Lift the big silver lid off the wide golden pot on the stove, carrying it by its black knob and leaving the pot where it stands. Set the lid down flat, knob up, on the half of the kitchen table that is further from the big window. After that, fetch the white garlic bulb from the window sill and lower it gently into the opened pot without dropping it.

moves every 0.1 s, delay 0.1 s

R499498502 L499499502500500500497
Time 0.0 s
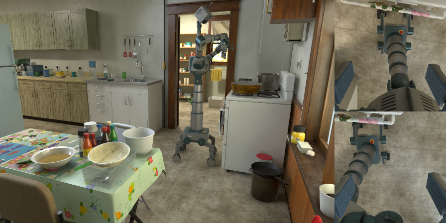C514 R648510896500600500476500403096e582470855 L672515972499600499476499403096e680477999

L504504495500501499500
L513512483499504499496
L521520473499506498500
L526524467499507497496
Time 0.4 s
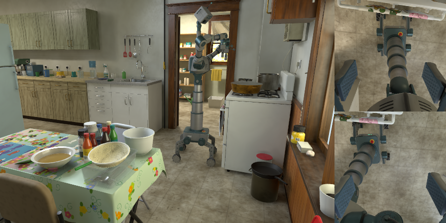C514 R648510896500600500476500403096e582470855 L677520965501600499471499404089e683480999

L528526464499507497500e513513469
L528527464498508497496e511513468
L527527464498508497500
L527526465498508497496
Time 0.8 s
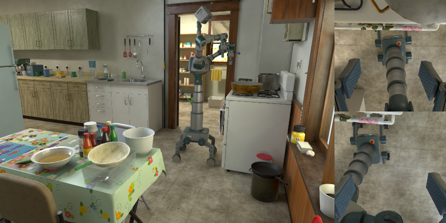C514 R648510896499600501476500403096e582470855 L690532949504600498460499408081e688486999

R499499502 L528526464498508496500
L528526464498508496496
L528527464498507496500
L528526464498508496496
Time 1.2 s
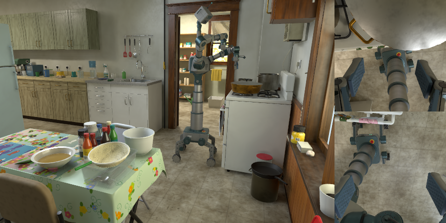C514 R649511896499600500476500403096e582470855 L703544932507600495450500413072e691494999

L527525465498508497500
L526524467498507497500
L522521471498506497500
L518516477498505497500
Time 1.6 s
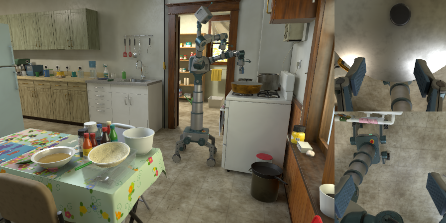C514 R649511895499600500476500403096e582470855 L714555918509599493441500419068e691504999

L512509486498503497500
L505503495499502498497
hold
L499498502499500499500
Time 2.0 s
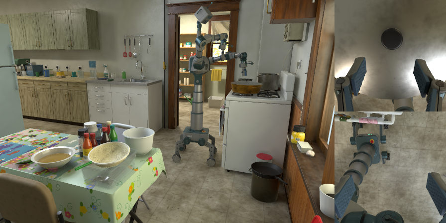C514 R648511896499600501476500403096e582470855 L717558913510599492438500421065e690506995

L499498502
hold
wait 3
L498498502
L498497503
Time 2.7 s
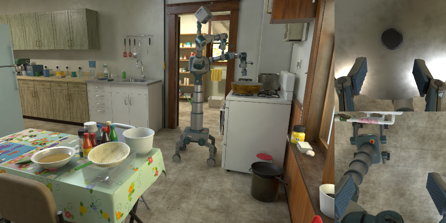C514 R648511896499600501476500403096e582470855 L717558913511599491439500421065e690506996

hold
hold
hold
L506505494500500500497
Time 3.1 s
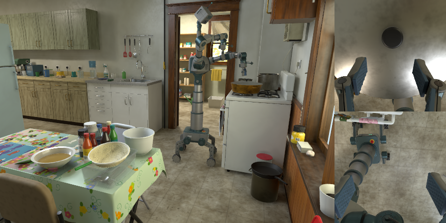C514 R648511896499600501476500403096e582470855 L717558914511599491439500421065e690506996

L512513488500500500494
L512521488
L509523492
L504520496
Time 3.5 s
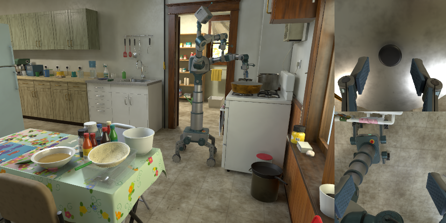C514 R649511895499600501476500403096e582470855 L722566909511599492439500421059e688513988

L501515500
L500507502
L499501502
L499498502500500500500
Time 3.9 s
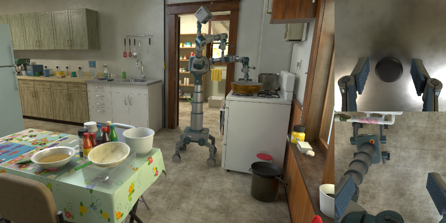C514 R648511896499600501476500403096e582470855 L723570908511599491439500421059e688515988

L499498502500500500460
L498498501500500500460
L499499501500500500460
L499499502500500500460
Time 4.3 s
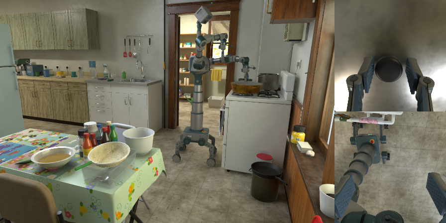C514 R648511896499600501476500403096e582470855 L723570908511599492439500421035e688515987

L498499502500500500490
L498499502500500500490
L499499502500500500490
hold
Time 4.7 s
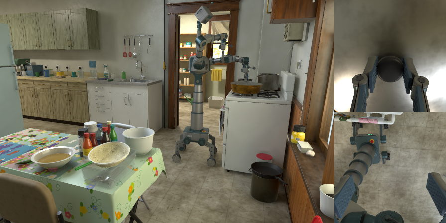C514 R648511896499600501476500403096e582470855 L723570908511599492439500421034e688515987

hold
hold
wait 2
L498487502
L499474503
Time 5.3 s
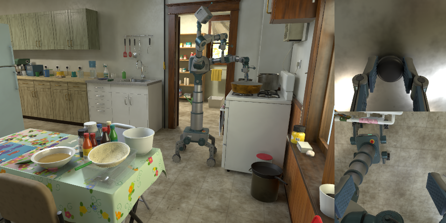C514 R649511896499600501476500403096e582470855 L723569908510599492439500421034e688514987

L501462510
L501458518
L503464527e505480520
L505477530e506484524
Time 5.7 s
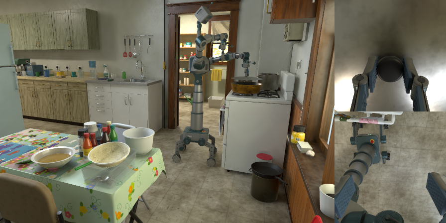C514 R648511895500600501476501403096e582470855 L724554914511599492438500421034e689506994

L504488521
hold
L498497501
hold
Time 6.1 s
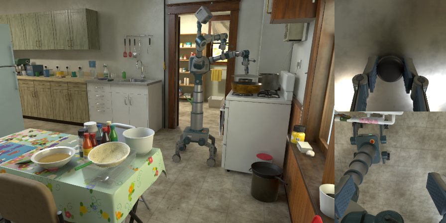C514 R649511896499600501476500403096e582470855 L725552919511599492439500421034e690503998

hold
B500498499
B499495496
B498490493
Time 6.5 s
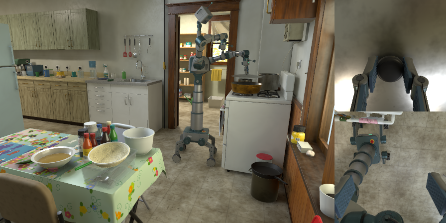C514 R648510895499600500475500403096e581470854 L725552918511599492438500421034e690503997

B497486490
B497482487
L497498497500500499500 B496478484
B495474481
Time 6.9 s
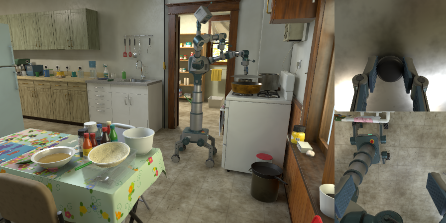C514 R642510887499600500472500404096e573470847 L719552907511599491435500424034e687503986

B494470478
B493467475
B492463473
L497496500 B492460470
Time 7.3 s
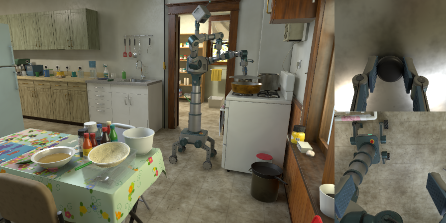C514 R629510870499600500465500406096e557470836 L707552884510599490430500429034e681503966

B491457468
B490454465
B489450463
B489447461
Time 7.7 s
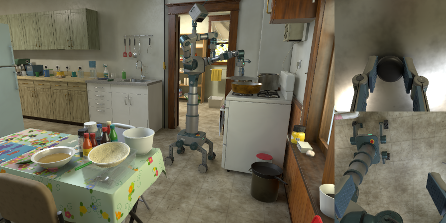C514 R608510849499600500455500411096e533470823 L688552855509599489423500437034e670503939

B488444459
B487442457
B486439455
L497497501 B486437453
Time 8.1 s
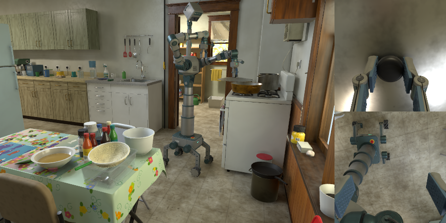C514 R579511825500600501444500417096e502470809 L660552821507599488415500447034e653503907

B486435452
B485434451
B484431449
B484430448
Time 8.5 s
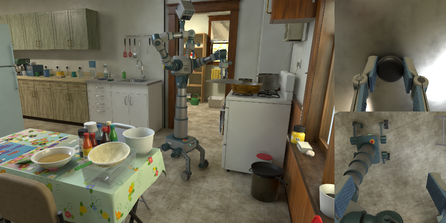C514 R543511803500600501432500427096e464470799 L622552787506599487408500460034e628503873

B484429447
B483428446
B483427446
B483427446
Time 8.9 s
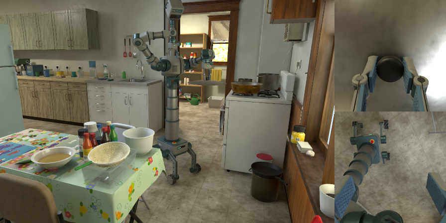C514 R500511785500600501421501439096e422470794 L575552756504599487403500476034e596503841

B483426445
B483426444
B482426444
B483427446
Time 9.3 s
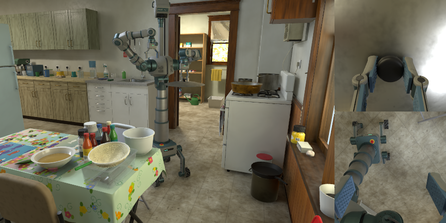C514 R453511775500600501412501453096e378470797 L522552734501599486400500492034e557503814

B483426446
B483427446
B483428446
B484430448
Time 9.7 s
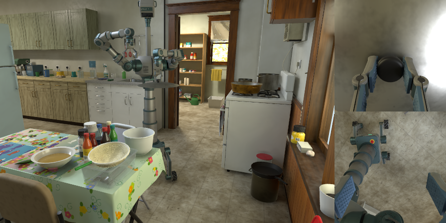C514 R406511772500600501405501468096e336470806 L468552721499599486400500509034e515503793

B485432449
B485433450
B485435451
B485436453
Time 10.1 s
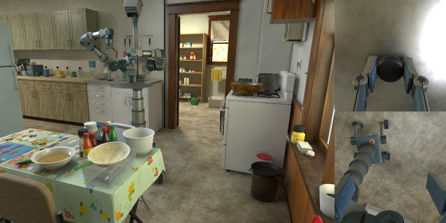C514 R363511777500600501402501482096e299470821 L416552716497599486403500524034e475503781

B486439455
B487441456
B488443458
B488446460
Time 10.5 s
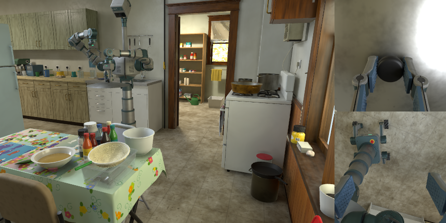C514 R326511786501600501400501496096e269470838 L371552719495599487407500537034e437503775

B489449462
B490452464
B491455467
B491459469
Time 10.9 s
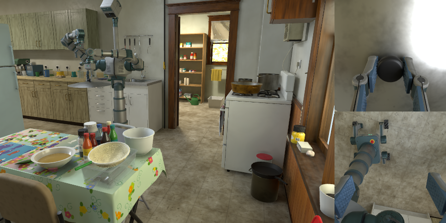C514 R297511797501600501400501507096e246470856 L334552726494599487411500546034e407503775

B492462472
B493465474
B494469477
B494473480
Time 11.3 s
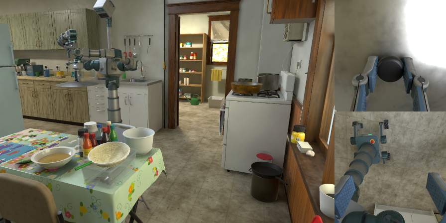C514 R277511808501600501401501515096e231469869 L308552734493599488415500553034e385503776

B495477483
B496481486
B497485488
B498488491
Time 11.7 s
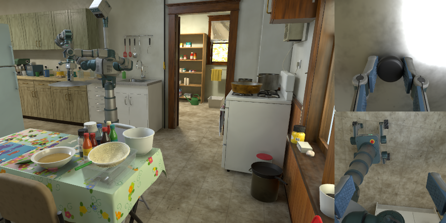C514 R266511814501600500402501519096e223469878 L293552739492599488418500557034e372503778

B499492495
B500497498
B504499496
B513498489
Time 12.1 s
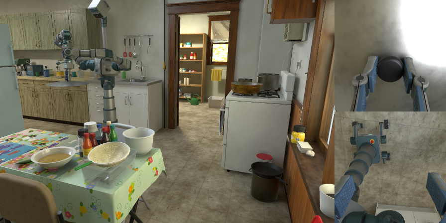C514 R263511816501600500402501521096e221469880 L290552740492599488419500558034e369503777

B525495480
B535493471
B544490463
B553488456
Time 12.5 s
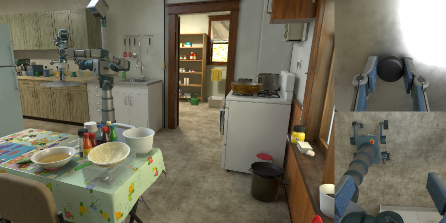C514 R254510808500600500404500528096e215470877 L274552731491599489424500565034e353504763

B559486451
B562486448
B564486446
B565486446
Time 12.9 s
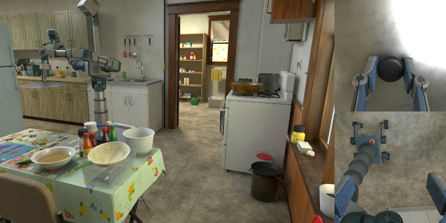C514 R232511798501600500410500543096e205470872 L240552719490599491435500576034e324503738

B563486447
B558487451
B552488456
B545490462
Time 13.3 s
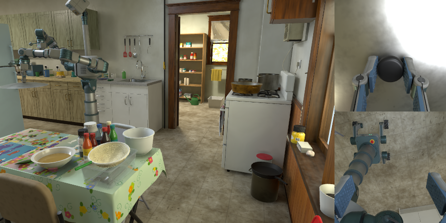C514 R210511792501600500417501556096e195470869 L206552712489599493447500585034e293503718

B536493470
B526495479
B514497488
hold
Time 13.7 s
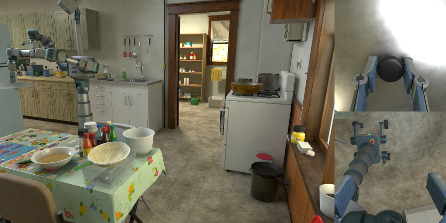C514 R199511790501600500421501562096e190470868 L190552710488599493453500588034e278503710

hold
hold
hold
hold
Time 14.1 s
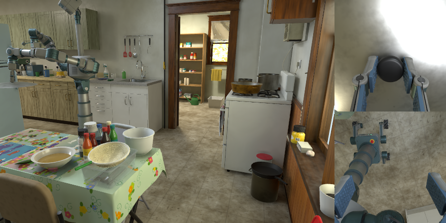C514 R201510790500600500421500561096e190470867 L192551711487599493453500588034e278503710

hold
hold
hold
hold
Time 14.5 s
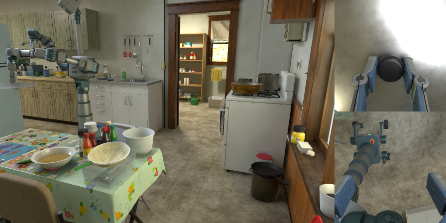C514 R200511791501600500421501562096e190470868 L191552711488599493453500588034e278503711

hold
L511507491500498500500
L521518482500496500500
L528525475500495500500
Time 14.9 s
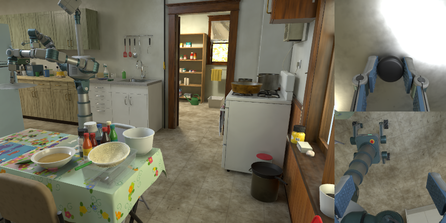C514 R200511791501600500421501561096e190470868 L194556707488599492450500587034e282505706

L532528472501495500500
L533530471501494500500
L533530471500494500500
L532529472500494500500
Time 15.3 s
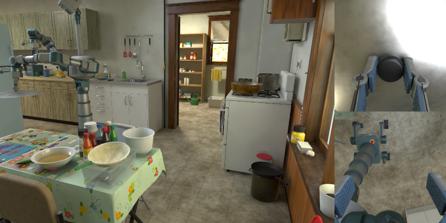C514 R201511790501600500421500562096e190470868 L208570695488599492443500582034e294510695

L531529473500494499500
L531530472500494499500
L531530472500494500500
L532529472500494500500e522512489
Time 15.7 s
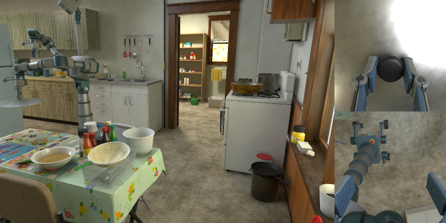C514 R200511790501600500421501561096e190470868 L220584682489599491436500576034e305517688

L532529472500494500500
L532529472500494500500
L532529472500494500500
L531529471500494500500
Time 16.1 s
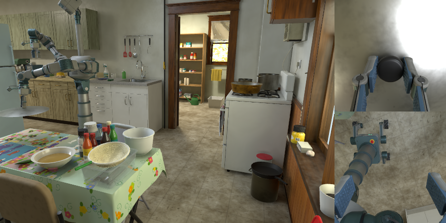C514 R201511790501600500421500561096e190470868 L234598670490599490429500570034e316523684

L531530471500494500500
L530530473500494500500
L530532474500493500500
L527536477500494500500
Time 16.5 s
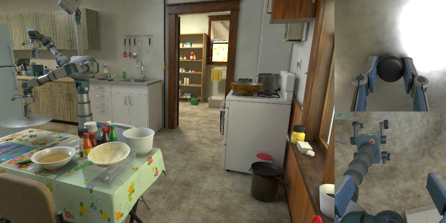C514 R201511790501600500421500561096e190470868 L246613657491599490422500563034e324531682

L523540480499494500500
L516542486499496500500
L511542491
L506538496e487523505
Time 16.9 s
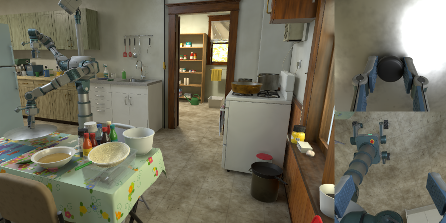C514 R201510790501600500421500561096e190470868 L254633650492599489419500558034e324542683

L503532499
L501524501
L500517502
L500506502
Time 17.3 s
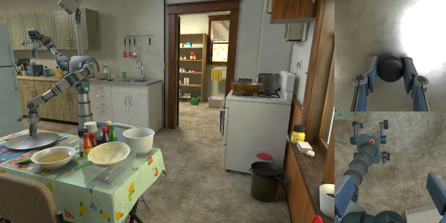C514 R201511790501600500421500561096e190470868 L255645649492599489419500558034e320549685

L500499502
hold
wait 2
L500497501
L499497502
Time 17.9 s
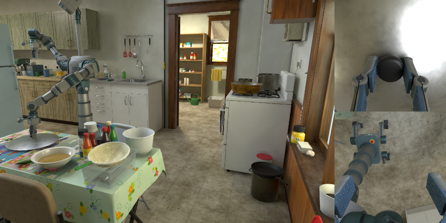C514 R201510790501600500421500561096e190470868 L254646649492599489419500558034e320550685

hold
hold
hold
L501498501
L501500501
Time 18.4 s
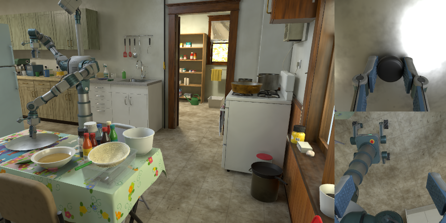C514 R201511790501600500421500562096e190470868 L254646650492599489419500558034e320550686

L500502501
L500502500
L500502500
L500503500
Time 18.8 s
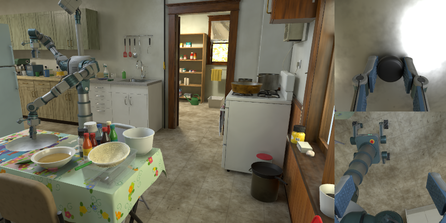C514 R201510790501600500421500561096e190470868 L254648649492599488419500558034e319551686

L501497501
hold
hold
hold
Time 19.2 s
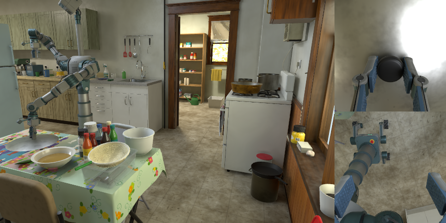C514 R201511790501600500421500561096e190470868 L254648649492599488419500558034e319551686

L501497502
hold
L501498501500500500522
L501498501
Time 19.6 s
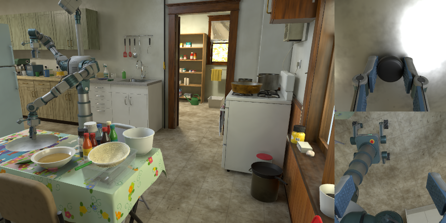C514 R201510790501600500421500562096e190470868 L254648649492599488419500558034e319551686

hold
hold
L501495501
L501482501
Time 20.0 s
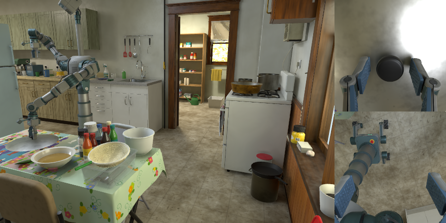C514 R201510790501600500421500561096e190470868 L254648649492599489419500558056e319551686

L501469500500498501504
L504463500501492501500
L507463501502487500505
L511465502502483500500
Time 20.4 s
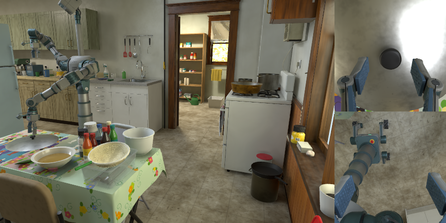C514 R201511790501600500421500562096e190470868 L255635649492599488415499552062e324542683

L515468502502481500500
L520471502503481500500
L524474503503481500504
L527477503503481500500
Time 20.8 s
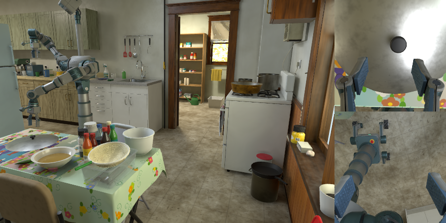C514 R201511790501600500421500561096e190470868 L261622650495599490404498527064e334534681

L528479503503481500500
L529479503503480500500
L529480504502480500504e523488501
L529480504502481500500e523488502
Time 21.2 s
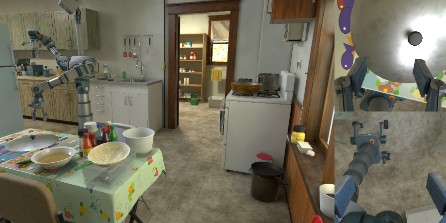C514 R201510790501600500421500561096e190470868 L273613651497600492400497498068e346529682

L529479503503481500500
L529479503503480500500
L529480504503480500504
L529480504503481500500
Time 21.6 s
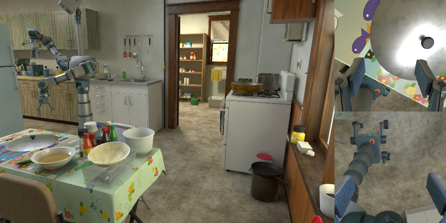C514 R201510790501600500421500561096e190470868 L285605653498600495405496470072e358525684

L528479503502481499500
L528479503502481499500
L528479504503481500504
L528480504503481500500
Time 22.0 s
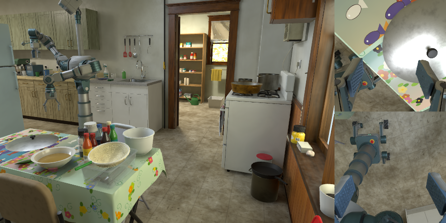C514 R201510790501600500421500561096e190470868 L297596654499600498417498444076e370523688

L525481503502483500500
L514489503501490500500
hold
L500499501
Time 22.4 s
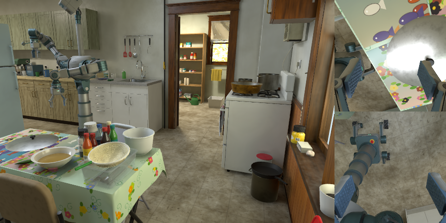C514 R201510790501600500421500562096e190470868 L306590655499600500430499429078e376523691

hold
B499500500
B493501502
B483502505
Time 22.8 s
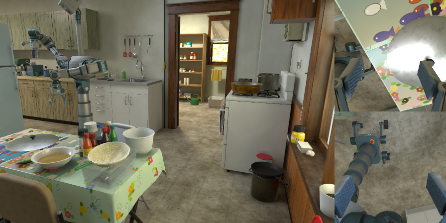C514 R201511790501600500421500561096e191470868 L306591655499600500430500429078e377523692

B472504508
B462505511
B453506513
L502498502500500500500 B445507516
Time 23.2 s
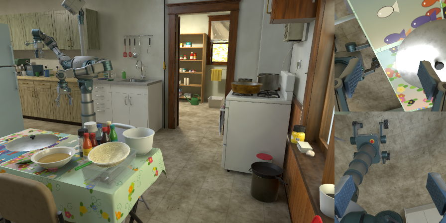C514 R211511797501600500419500559096e200470877 L319591665499600500432500427078e392523706

B439508518
B435508518
B434508519
B435508519
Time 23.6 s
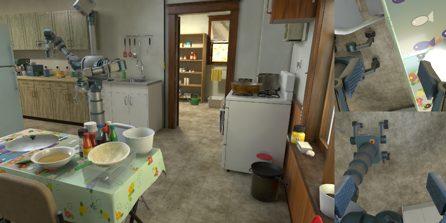C514 R231510812501600501416500555096e216470891 L346591685499600500436500423078e416523730

B438508518
B442507517
B449506515
B457505512
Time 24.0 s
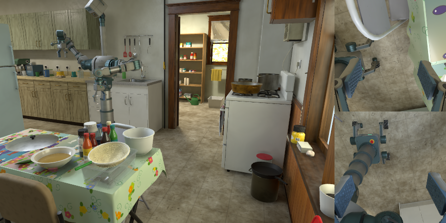C514 R250510828500600500414500550096e229470904 L372590707499600500440500420078e438523755

B467504509
B478503506
L498499499 B489502503
B497502502
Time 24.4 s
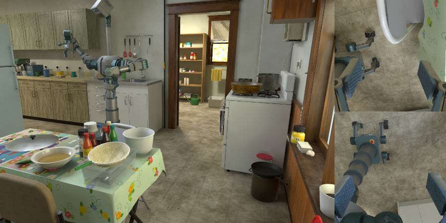C514 R259510836500600500412500548096e235470910 L383590719499600500442499419078e446523765

B501506502
B501512502
B501518503
B500524505
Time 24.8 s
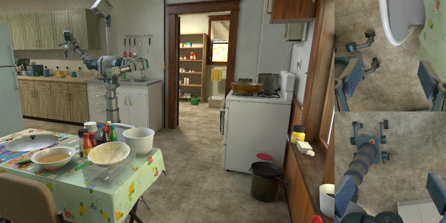C514 R259511834501600500412501548096e238470907 L385590717500600500442500418078e451523763

B500529507
B500534508
B500539509
B499544510
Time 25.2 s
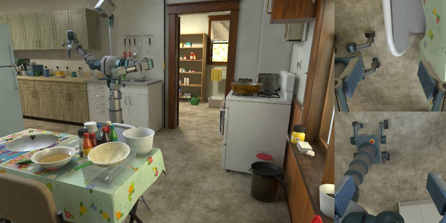C514 R273511825501600500411500546096e251469897 L401590712500600500444500417078e467523759

B499547511
B500551513
B500556514
B499560514
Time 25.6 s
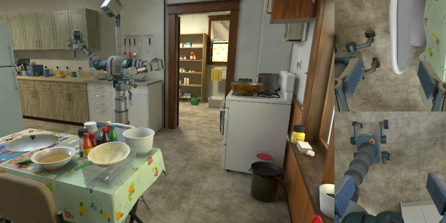C514 R294510813501600500409501542096e269470883 L426590704500600500447500415078e490523753

B499563514
B499566515
B499569516
B499570517
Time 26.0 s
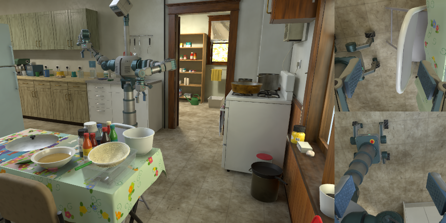C514 R321511797501600500408501538096e294470867 L458590694500600500451500413078e520523747

B499571517
B499573517
B499574518
B499574518
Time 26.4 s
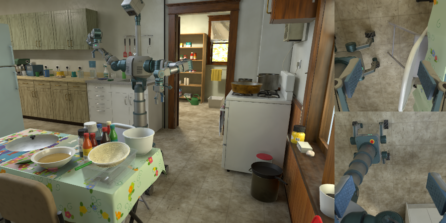C514 R353511781501600501406500534096e322470849 L494590686500600500456500410078e555523741

B499574517
B499574517
B499572517
B499571517
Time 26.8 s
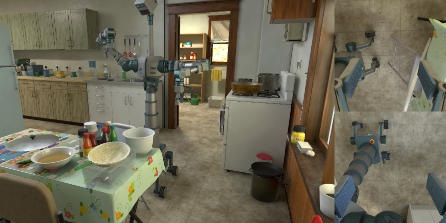C514 R386510767500600501404500529096e351470833 L533590679499600500460500408078e589523737

B499570517
B499567516
B499564515
B499561514
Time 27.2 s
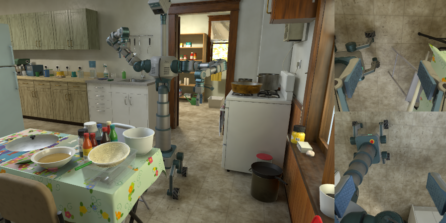C514 R418510755500600501403500524096e379470820 L569591674499600500465500406078e621523736

B499557513
B499554513
B500550512
B500545511
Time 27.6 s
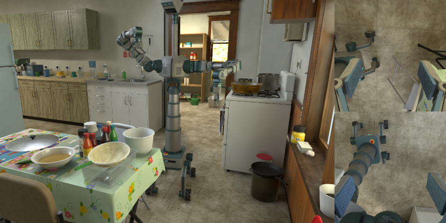C514 R444510746500600501402500520096e401471810 L598591672499600500469500405078e647523735

B500541510
B500536508
B500530507
B499525506
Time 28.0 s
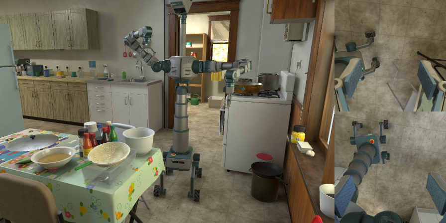C514 R463510741500600501401500517096e417471804 L619591671499600500471500404078e664523735

B500520505
B500514503
B500508502
B500504501
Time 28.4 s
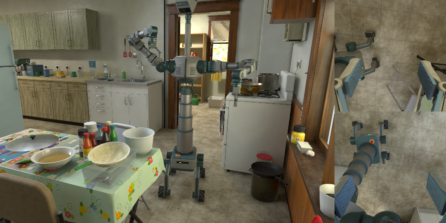C514 R471510739500600501401500516096e423471802 L628591670499600500473500404078e672523736

B505502503
B512503507
B521505512
B529507516
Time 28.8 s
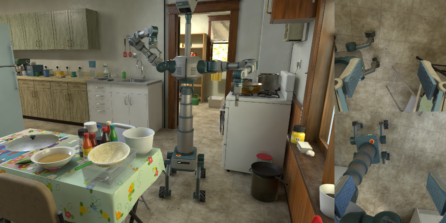C514 R471510735501600500401501514096e424470794 L629590669500600499474499403078e673523733

B537510521
B544512525
B550513529
B555514532
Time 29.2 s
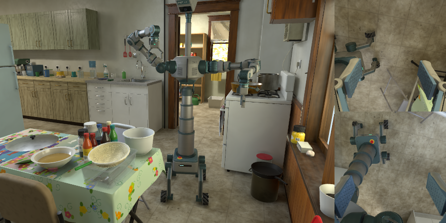C514 R478511712501600501400501508096e427470766 L640590657500600500481500402078e680523724

B560516535
B564517537
B566518538
B568519539
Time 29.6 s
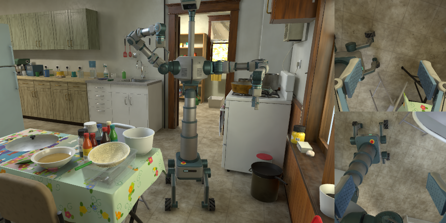C514 R491511678500600501400500497096e435470725 L658590641500600500491500400078e691523712

B568519539
B568518539
B566518538
B563517537
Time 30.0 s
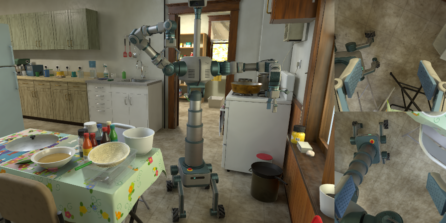C514 R510511642500600501401500485096e449470683 L681590625500600500503500400078e705523699

B559516535
B555515532
B549513528
B543511525
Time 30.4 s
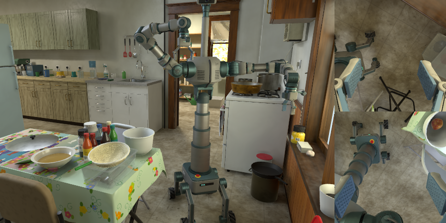C514 R530511614500600501403500475096e463470649 L701590614500600500513500401078e717523691

B536509521
B529508516
B520505512
B512503507
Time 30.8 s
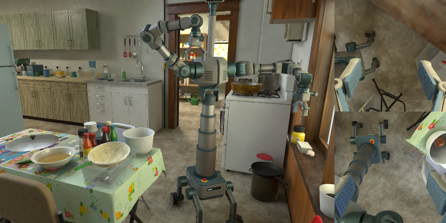C514 R543510598500600501405500469096e472470632 L714591608499600500519500402078e723523687

hold
hold
hold
hold
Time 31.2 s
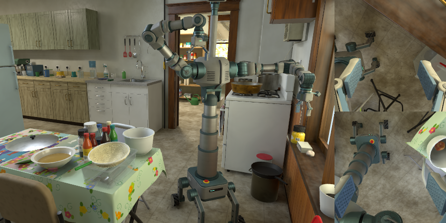C514 R544510597500600501405500469096e473471630 L715590608500600500520500402078e724523686

hold
hold
hold
hold
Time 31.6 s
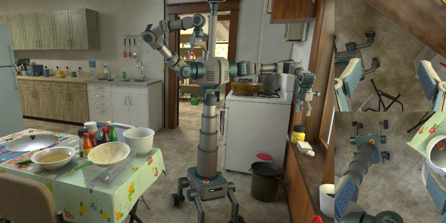C514 R544510596500600501405500469096e474470630 L715590608500600500520500402078e724523686

hold
hold
L506511502500493500500
L514524503500486500500
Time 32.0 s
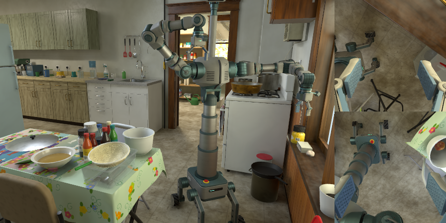C514 R544510596500600501405500469096e474470630 L715591608500600500521500402078e724524686

L518531503500483500500
L519531503499482499500
L519531504499482499500
L518531504500482499500
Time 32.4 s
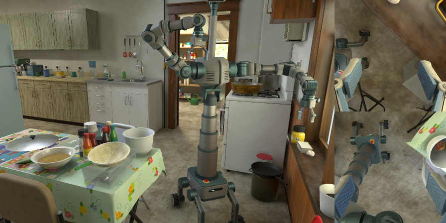C514 R544510596500600501405500469096e474470630 L723605609500600500546500411078e724528685

L518532504500482499500
L518532503499482499500
L518532503499482499500e498510489
L517531503499482499500e497509487
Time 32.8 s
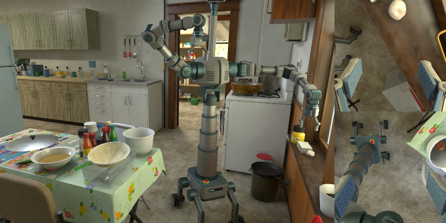C514 R544510596500600501405500469096e474470630 L732620610500600501568501427078e723533681

L516531503499482499500
L515533503499482500500
L512535503499482500500
L509534502499482499500
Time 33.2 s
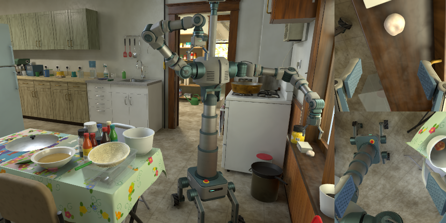C514 R544510596500600501405500469096e473470630 L739635611499600500586501448078e722539675

L505532501499483499500
L501526500499486499500
L499514500500492499500
L499503501
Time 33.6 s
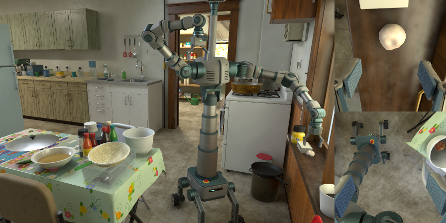C514 R544510596500600501405500469096e473470630 L742649611500600500595501469078e719546671

hold
hold
L503507507
L506517513499500500497
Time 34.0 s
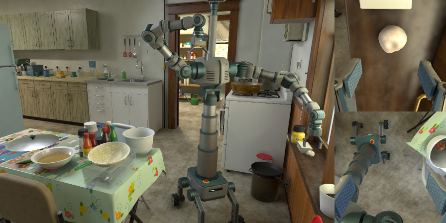C514 R544510596500600501405500469096e473470630 L742649611500600500595500470078e719547671

L505524511
L502525506499500500496
L500522503
L499515501
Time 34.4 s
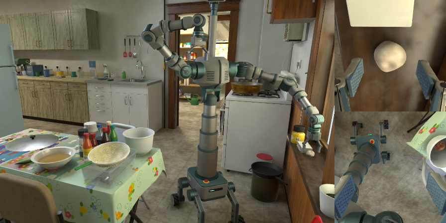C514 R544510596500600501405500469096e473470630 L744660615499600500595500470074e716555669

L499506500
L499500501
hold
L499498501500501499460
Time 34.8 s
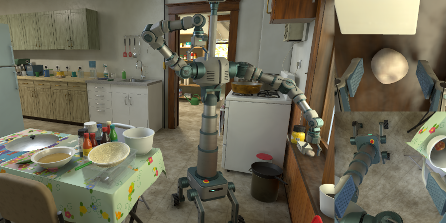C514 R544510596500600501405500469096e473470630 L744664615500600499595500470074e715556668

L499498500500500500460
L499498500500500500460
L499498501500500500460
L499498501500500500460
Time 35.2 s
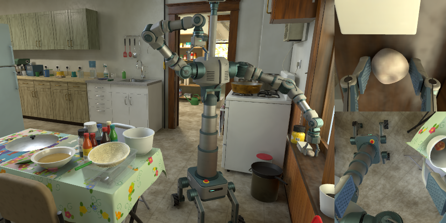C514 R544510596500600501405500469096e473470630 L744664615500600499595500470049e715556668

L499498501500500500490
L499498501500500500490
L499498501500500500490
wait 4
L499484500
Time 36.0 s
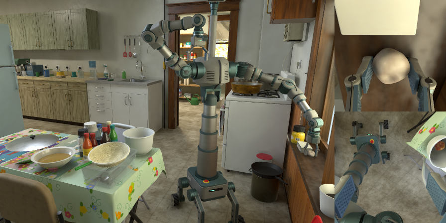C514 R544510596500600501405500469096e473470630 L744664615500600499595500470048e715556668

L498469500
L498456501500503500500e513467514
L496450502500506500500e513467517
L494449503501511500500
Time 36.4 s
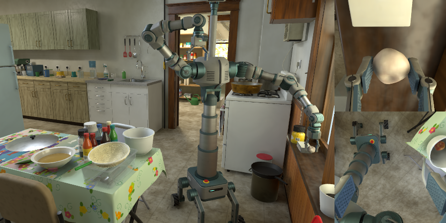C514 R544510596500600501405500469096e473470630 L744651615500600499594499466048e721544675

L492452504501516500500
L489454504501518501500
L486454505501519501500
L483455506501519501500
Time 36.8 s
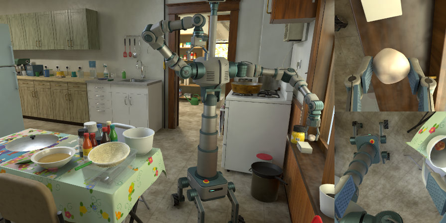C514 R544510596500600501405500469096e474470630 L740630617500600499584499446048e724535686

L481456507501519500500
L480457507501519500500
L479457507501519501500
L479457507501519501500
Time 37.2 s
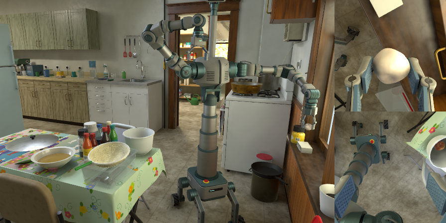C514 R544510596500600501405500469096e474470630 L732612620501600499565499424048e725530696

L479457507501520501500
L479458508501520501500
L479458508501519500500
L478457507501519500500
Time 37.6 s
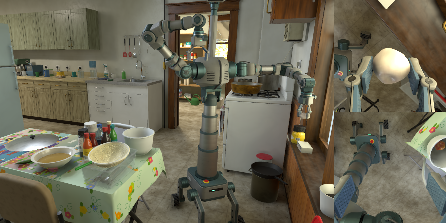C514 R544510596500600501405500469096e474470630 L724595623501600499540499409048e725528703

L478457507501519501500
L478457507501519501500
L479458507501519501500e498489501
L480460507501518500500e500490499
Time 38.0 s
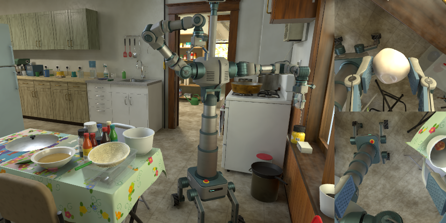C514 R544510596500600501405500469096e474470630 L715577626501600499513499401048e724525706

L482464506501515500500
L489479505501509500500
L496491502501504501500
hold
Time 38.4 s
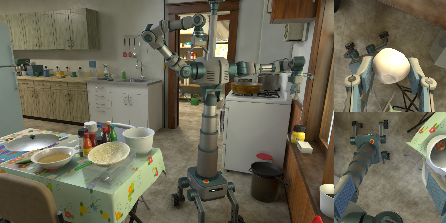C514 R544510596500600501405500469096e474470630 L710566629501600500495500400048e724523705

hold
hold
B497502503
B491505507
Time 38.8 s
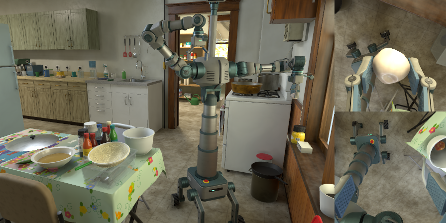C514 R544510596500600501405500469096e474470630 L710566628500600500495500400048e724523706

L499498502 B485508512
B478511518
B472514523
B466517527
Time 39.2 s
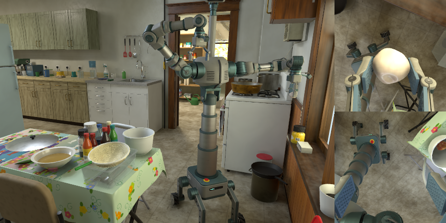C514 R549511602500600501407501465096e478470635 L712566642501600501499501400048e724523724

B461520532
B456522536
B451524540
B446526544
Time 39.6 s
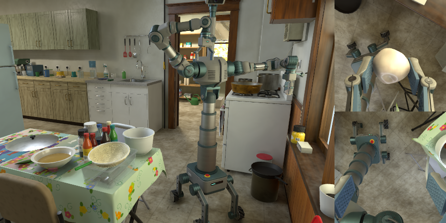C514 R560511620500600501411500455096e487470645 L719566675500600500509500400048e722523759

B443527547
B440528549
B437530551
B436531552
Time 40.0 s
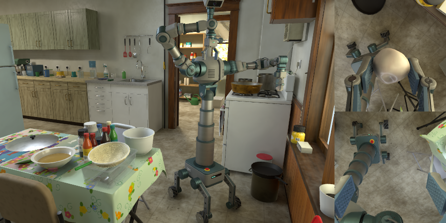C514 R573510645500600501418500443096e496470660 L722566723500600500523500403048e712523808

B435531552
B434531553
B435531553
B436530552
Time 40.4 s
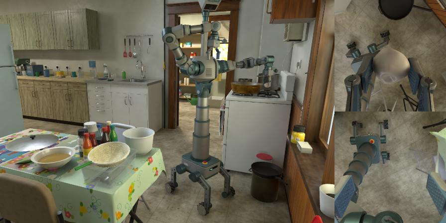C514 R582510676499600501428500431096e504470678 L717566777500600500539500408048e694523858

B437530551
B439529549
B443527546
B447525544
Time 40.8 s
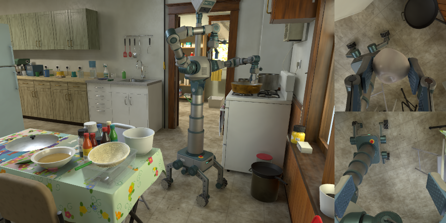C514 R586510706499600500439500420096e509470695 L704566826500600500552500415048e670523902

B451524541
B455522537
B460520532
B466517528
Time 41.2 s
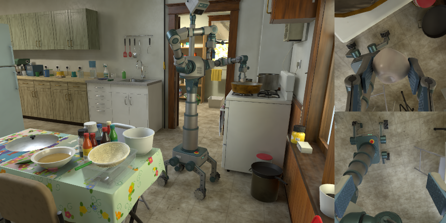C514 R586510729499600500449500414096e510471709 L689566862500600500562500421048e648523932

B472515523
B477512519
L499499498501500500500 B484508514
B490505508
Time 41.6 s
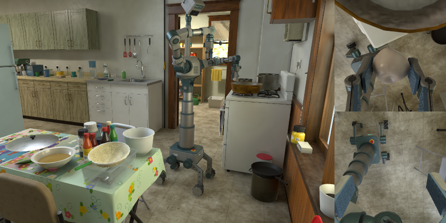C514 R585510743499600500455500411096e511471716 L679566882500600500567500426048e635523947

L499498497
hold
hold
hold
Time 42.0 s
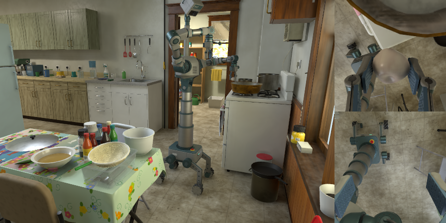C514 R585511744500600501456500410096e511471717 L678566884500600501568501426048e634523948

hold
hold
hold
hold
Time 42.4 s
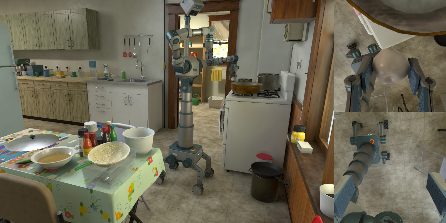C514 R585510744500600500456500410096e511470717 L678566884500600501568501426048e633523948

hold
hold
L514499508
L530501516
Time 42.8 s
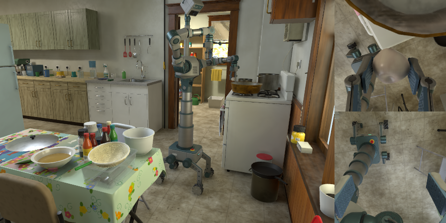C514 R585510744499600500456500410096e511470717 L678566885500600501567501426048e634523948

L541502521
L547502524
L550503526
L549504526
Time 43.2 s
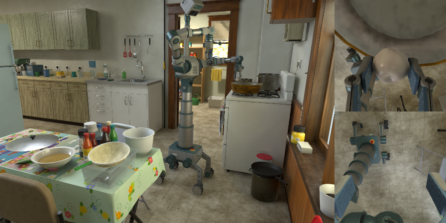C514 R585510744500600500456500410096e511470717 L697568894499600500568501426048e638522944

L547511525
L543519522e519497479
L534531517
L524540512
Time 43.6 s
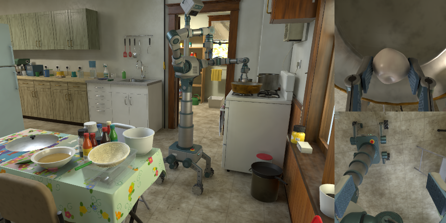C514 R585510744500600500456500410096e511470717 L717575905499600500568501426048e646522936

L512542507
L504538503
L500529500
L498520499
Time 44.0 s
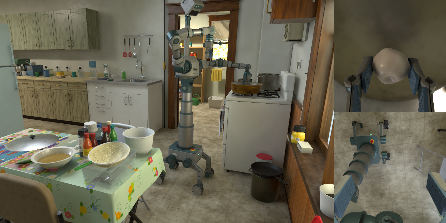C514 R585510744500600500456500410096e511470717 L723593907499600500568501427048e648527933

L498509499
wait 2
L498498500
hold
L499499500
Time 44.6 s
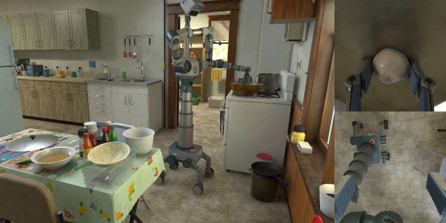C514 R585510744500600501456500410096e511470717 L723597907500600500568500427048e648528933

L499501499
L498503499
L498504500
L498498500
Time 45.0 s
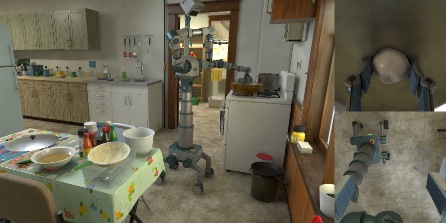C514 R585510744500600501456500410096e511470717 L723599907500600500568500427048e649529933

hold
hold
hold
hold
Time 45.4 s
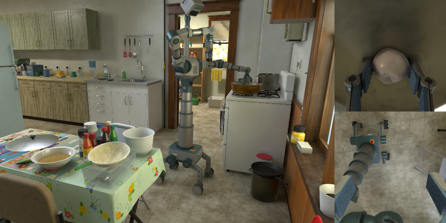C514 R585510744499600501456500410096e511470717 L723599907500600500568500427048e649529933

hold
L499498499500500500524
hold
L499498500
hold
L498497500500500500503
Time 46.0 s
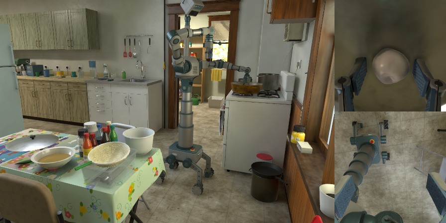C514 R585510744499600500456500410096e511470717 L723599907500600500568500427072e649529933

L498486499
L499472499500500499505
L498459499
L497450499500500500506
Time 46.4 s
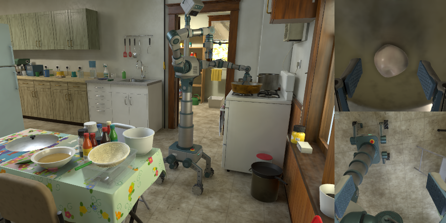C514 R585510744499600500456500410096e511470717 L723591907501600500568500426080e647526934

L494446495
L489447491500500501506
L483451485
L477456479500500500503
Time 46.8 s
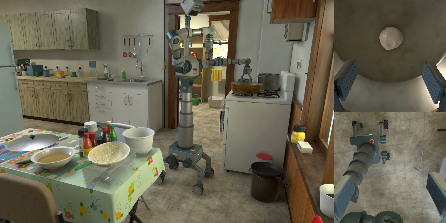C514 R585510744499600500456500410096e511470717 L720569905501600500568499426093e646520936

L475465477
L476473479500500501500e496490502
L484484486
L493493494
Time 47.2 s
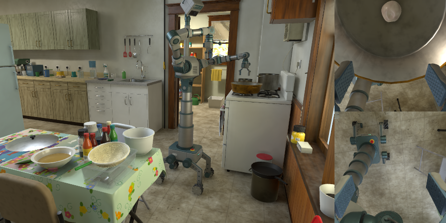C514 R585510744499600501456500410096e511470717 L710556896501600500567499426096e644517938

hold
hold
hold
hold
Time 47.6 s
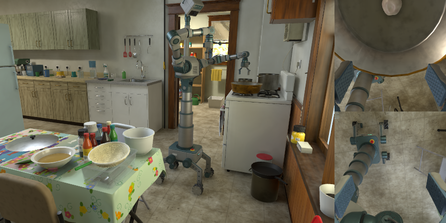C514 R585510744499600500456500410096e511470717 L710556896500600500567500426096e644517937

hold
hold
hold
hold
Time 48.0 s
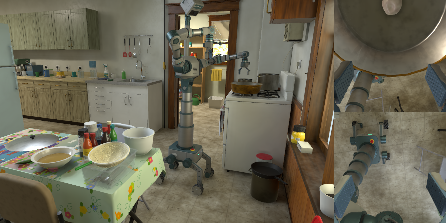C514 R585510744500600500456500410096e511470717 L710556896500600500567500426096e644517937

hold
hold
hold
hold
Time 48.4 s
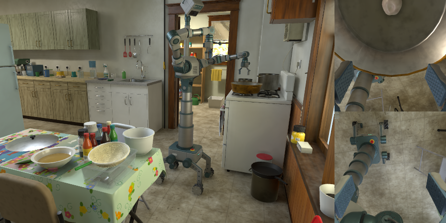C514 R585510744500600500456500410096e511470717 L710556896500600500567500426096e644517937

done
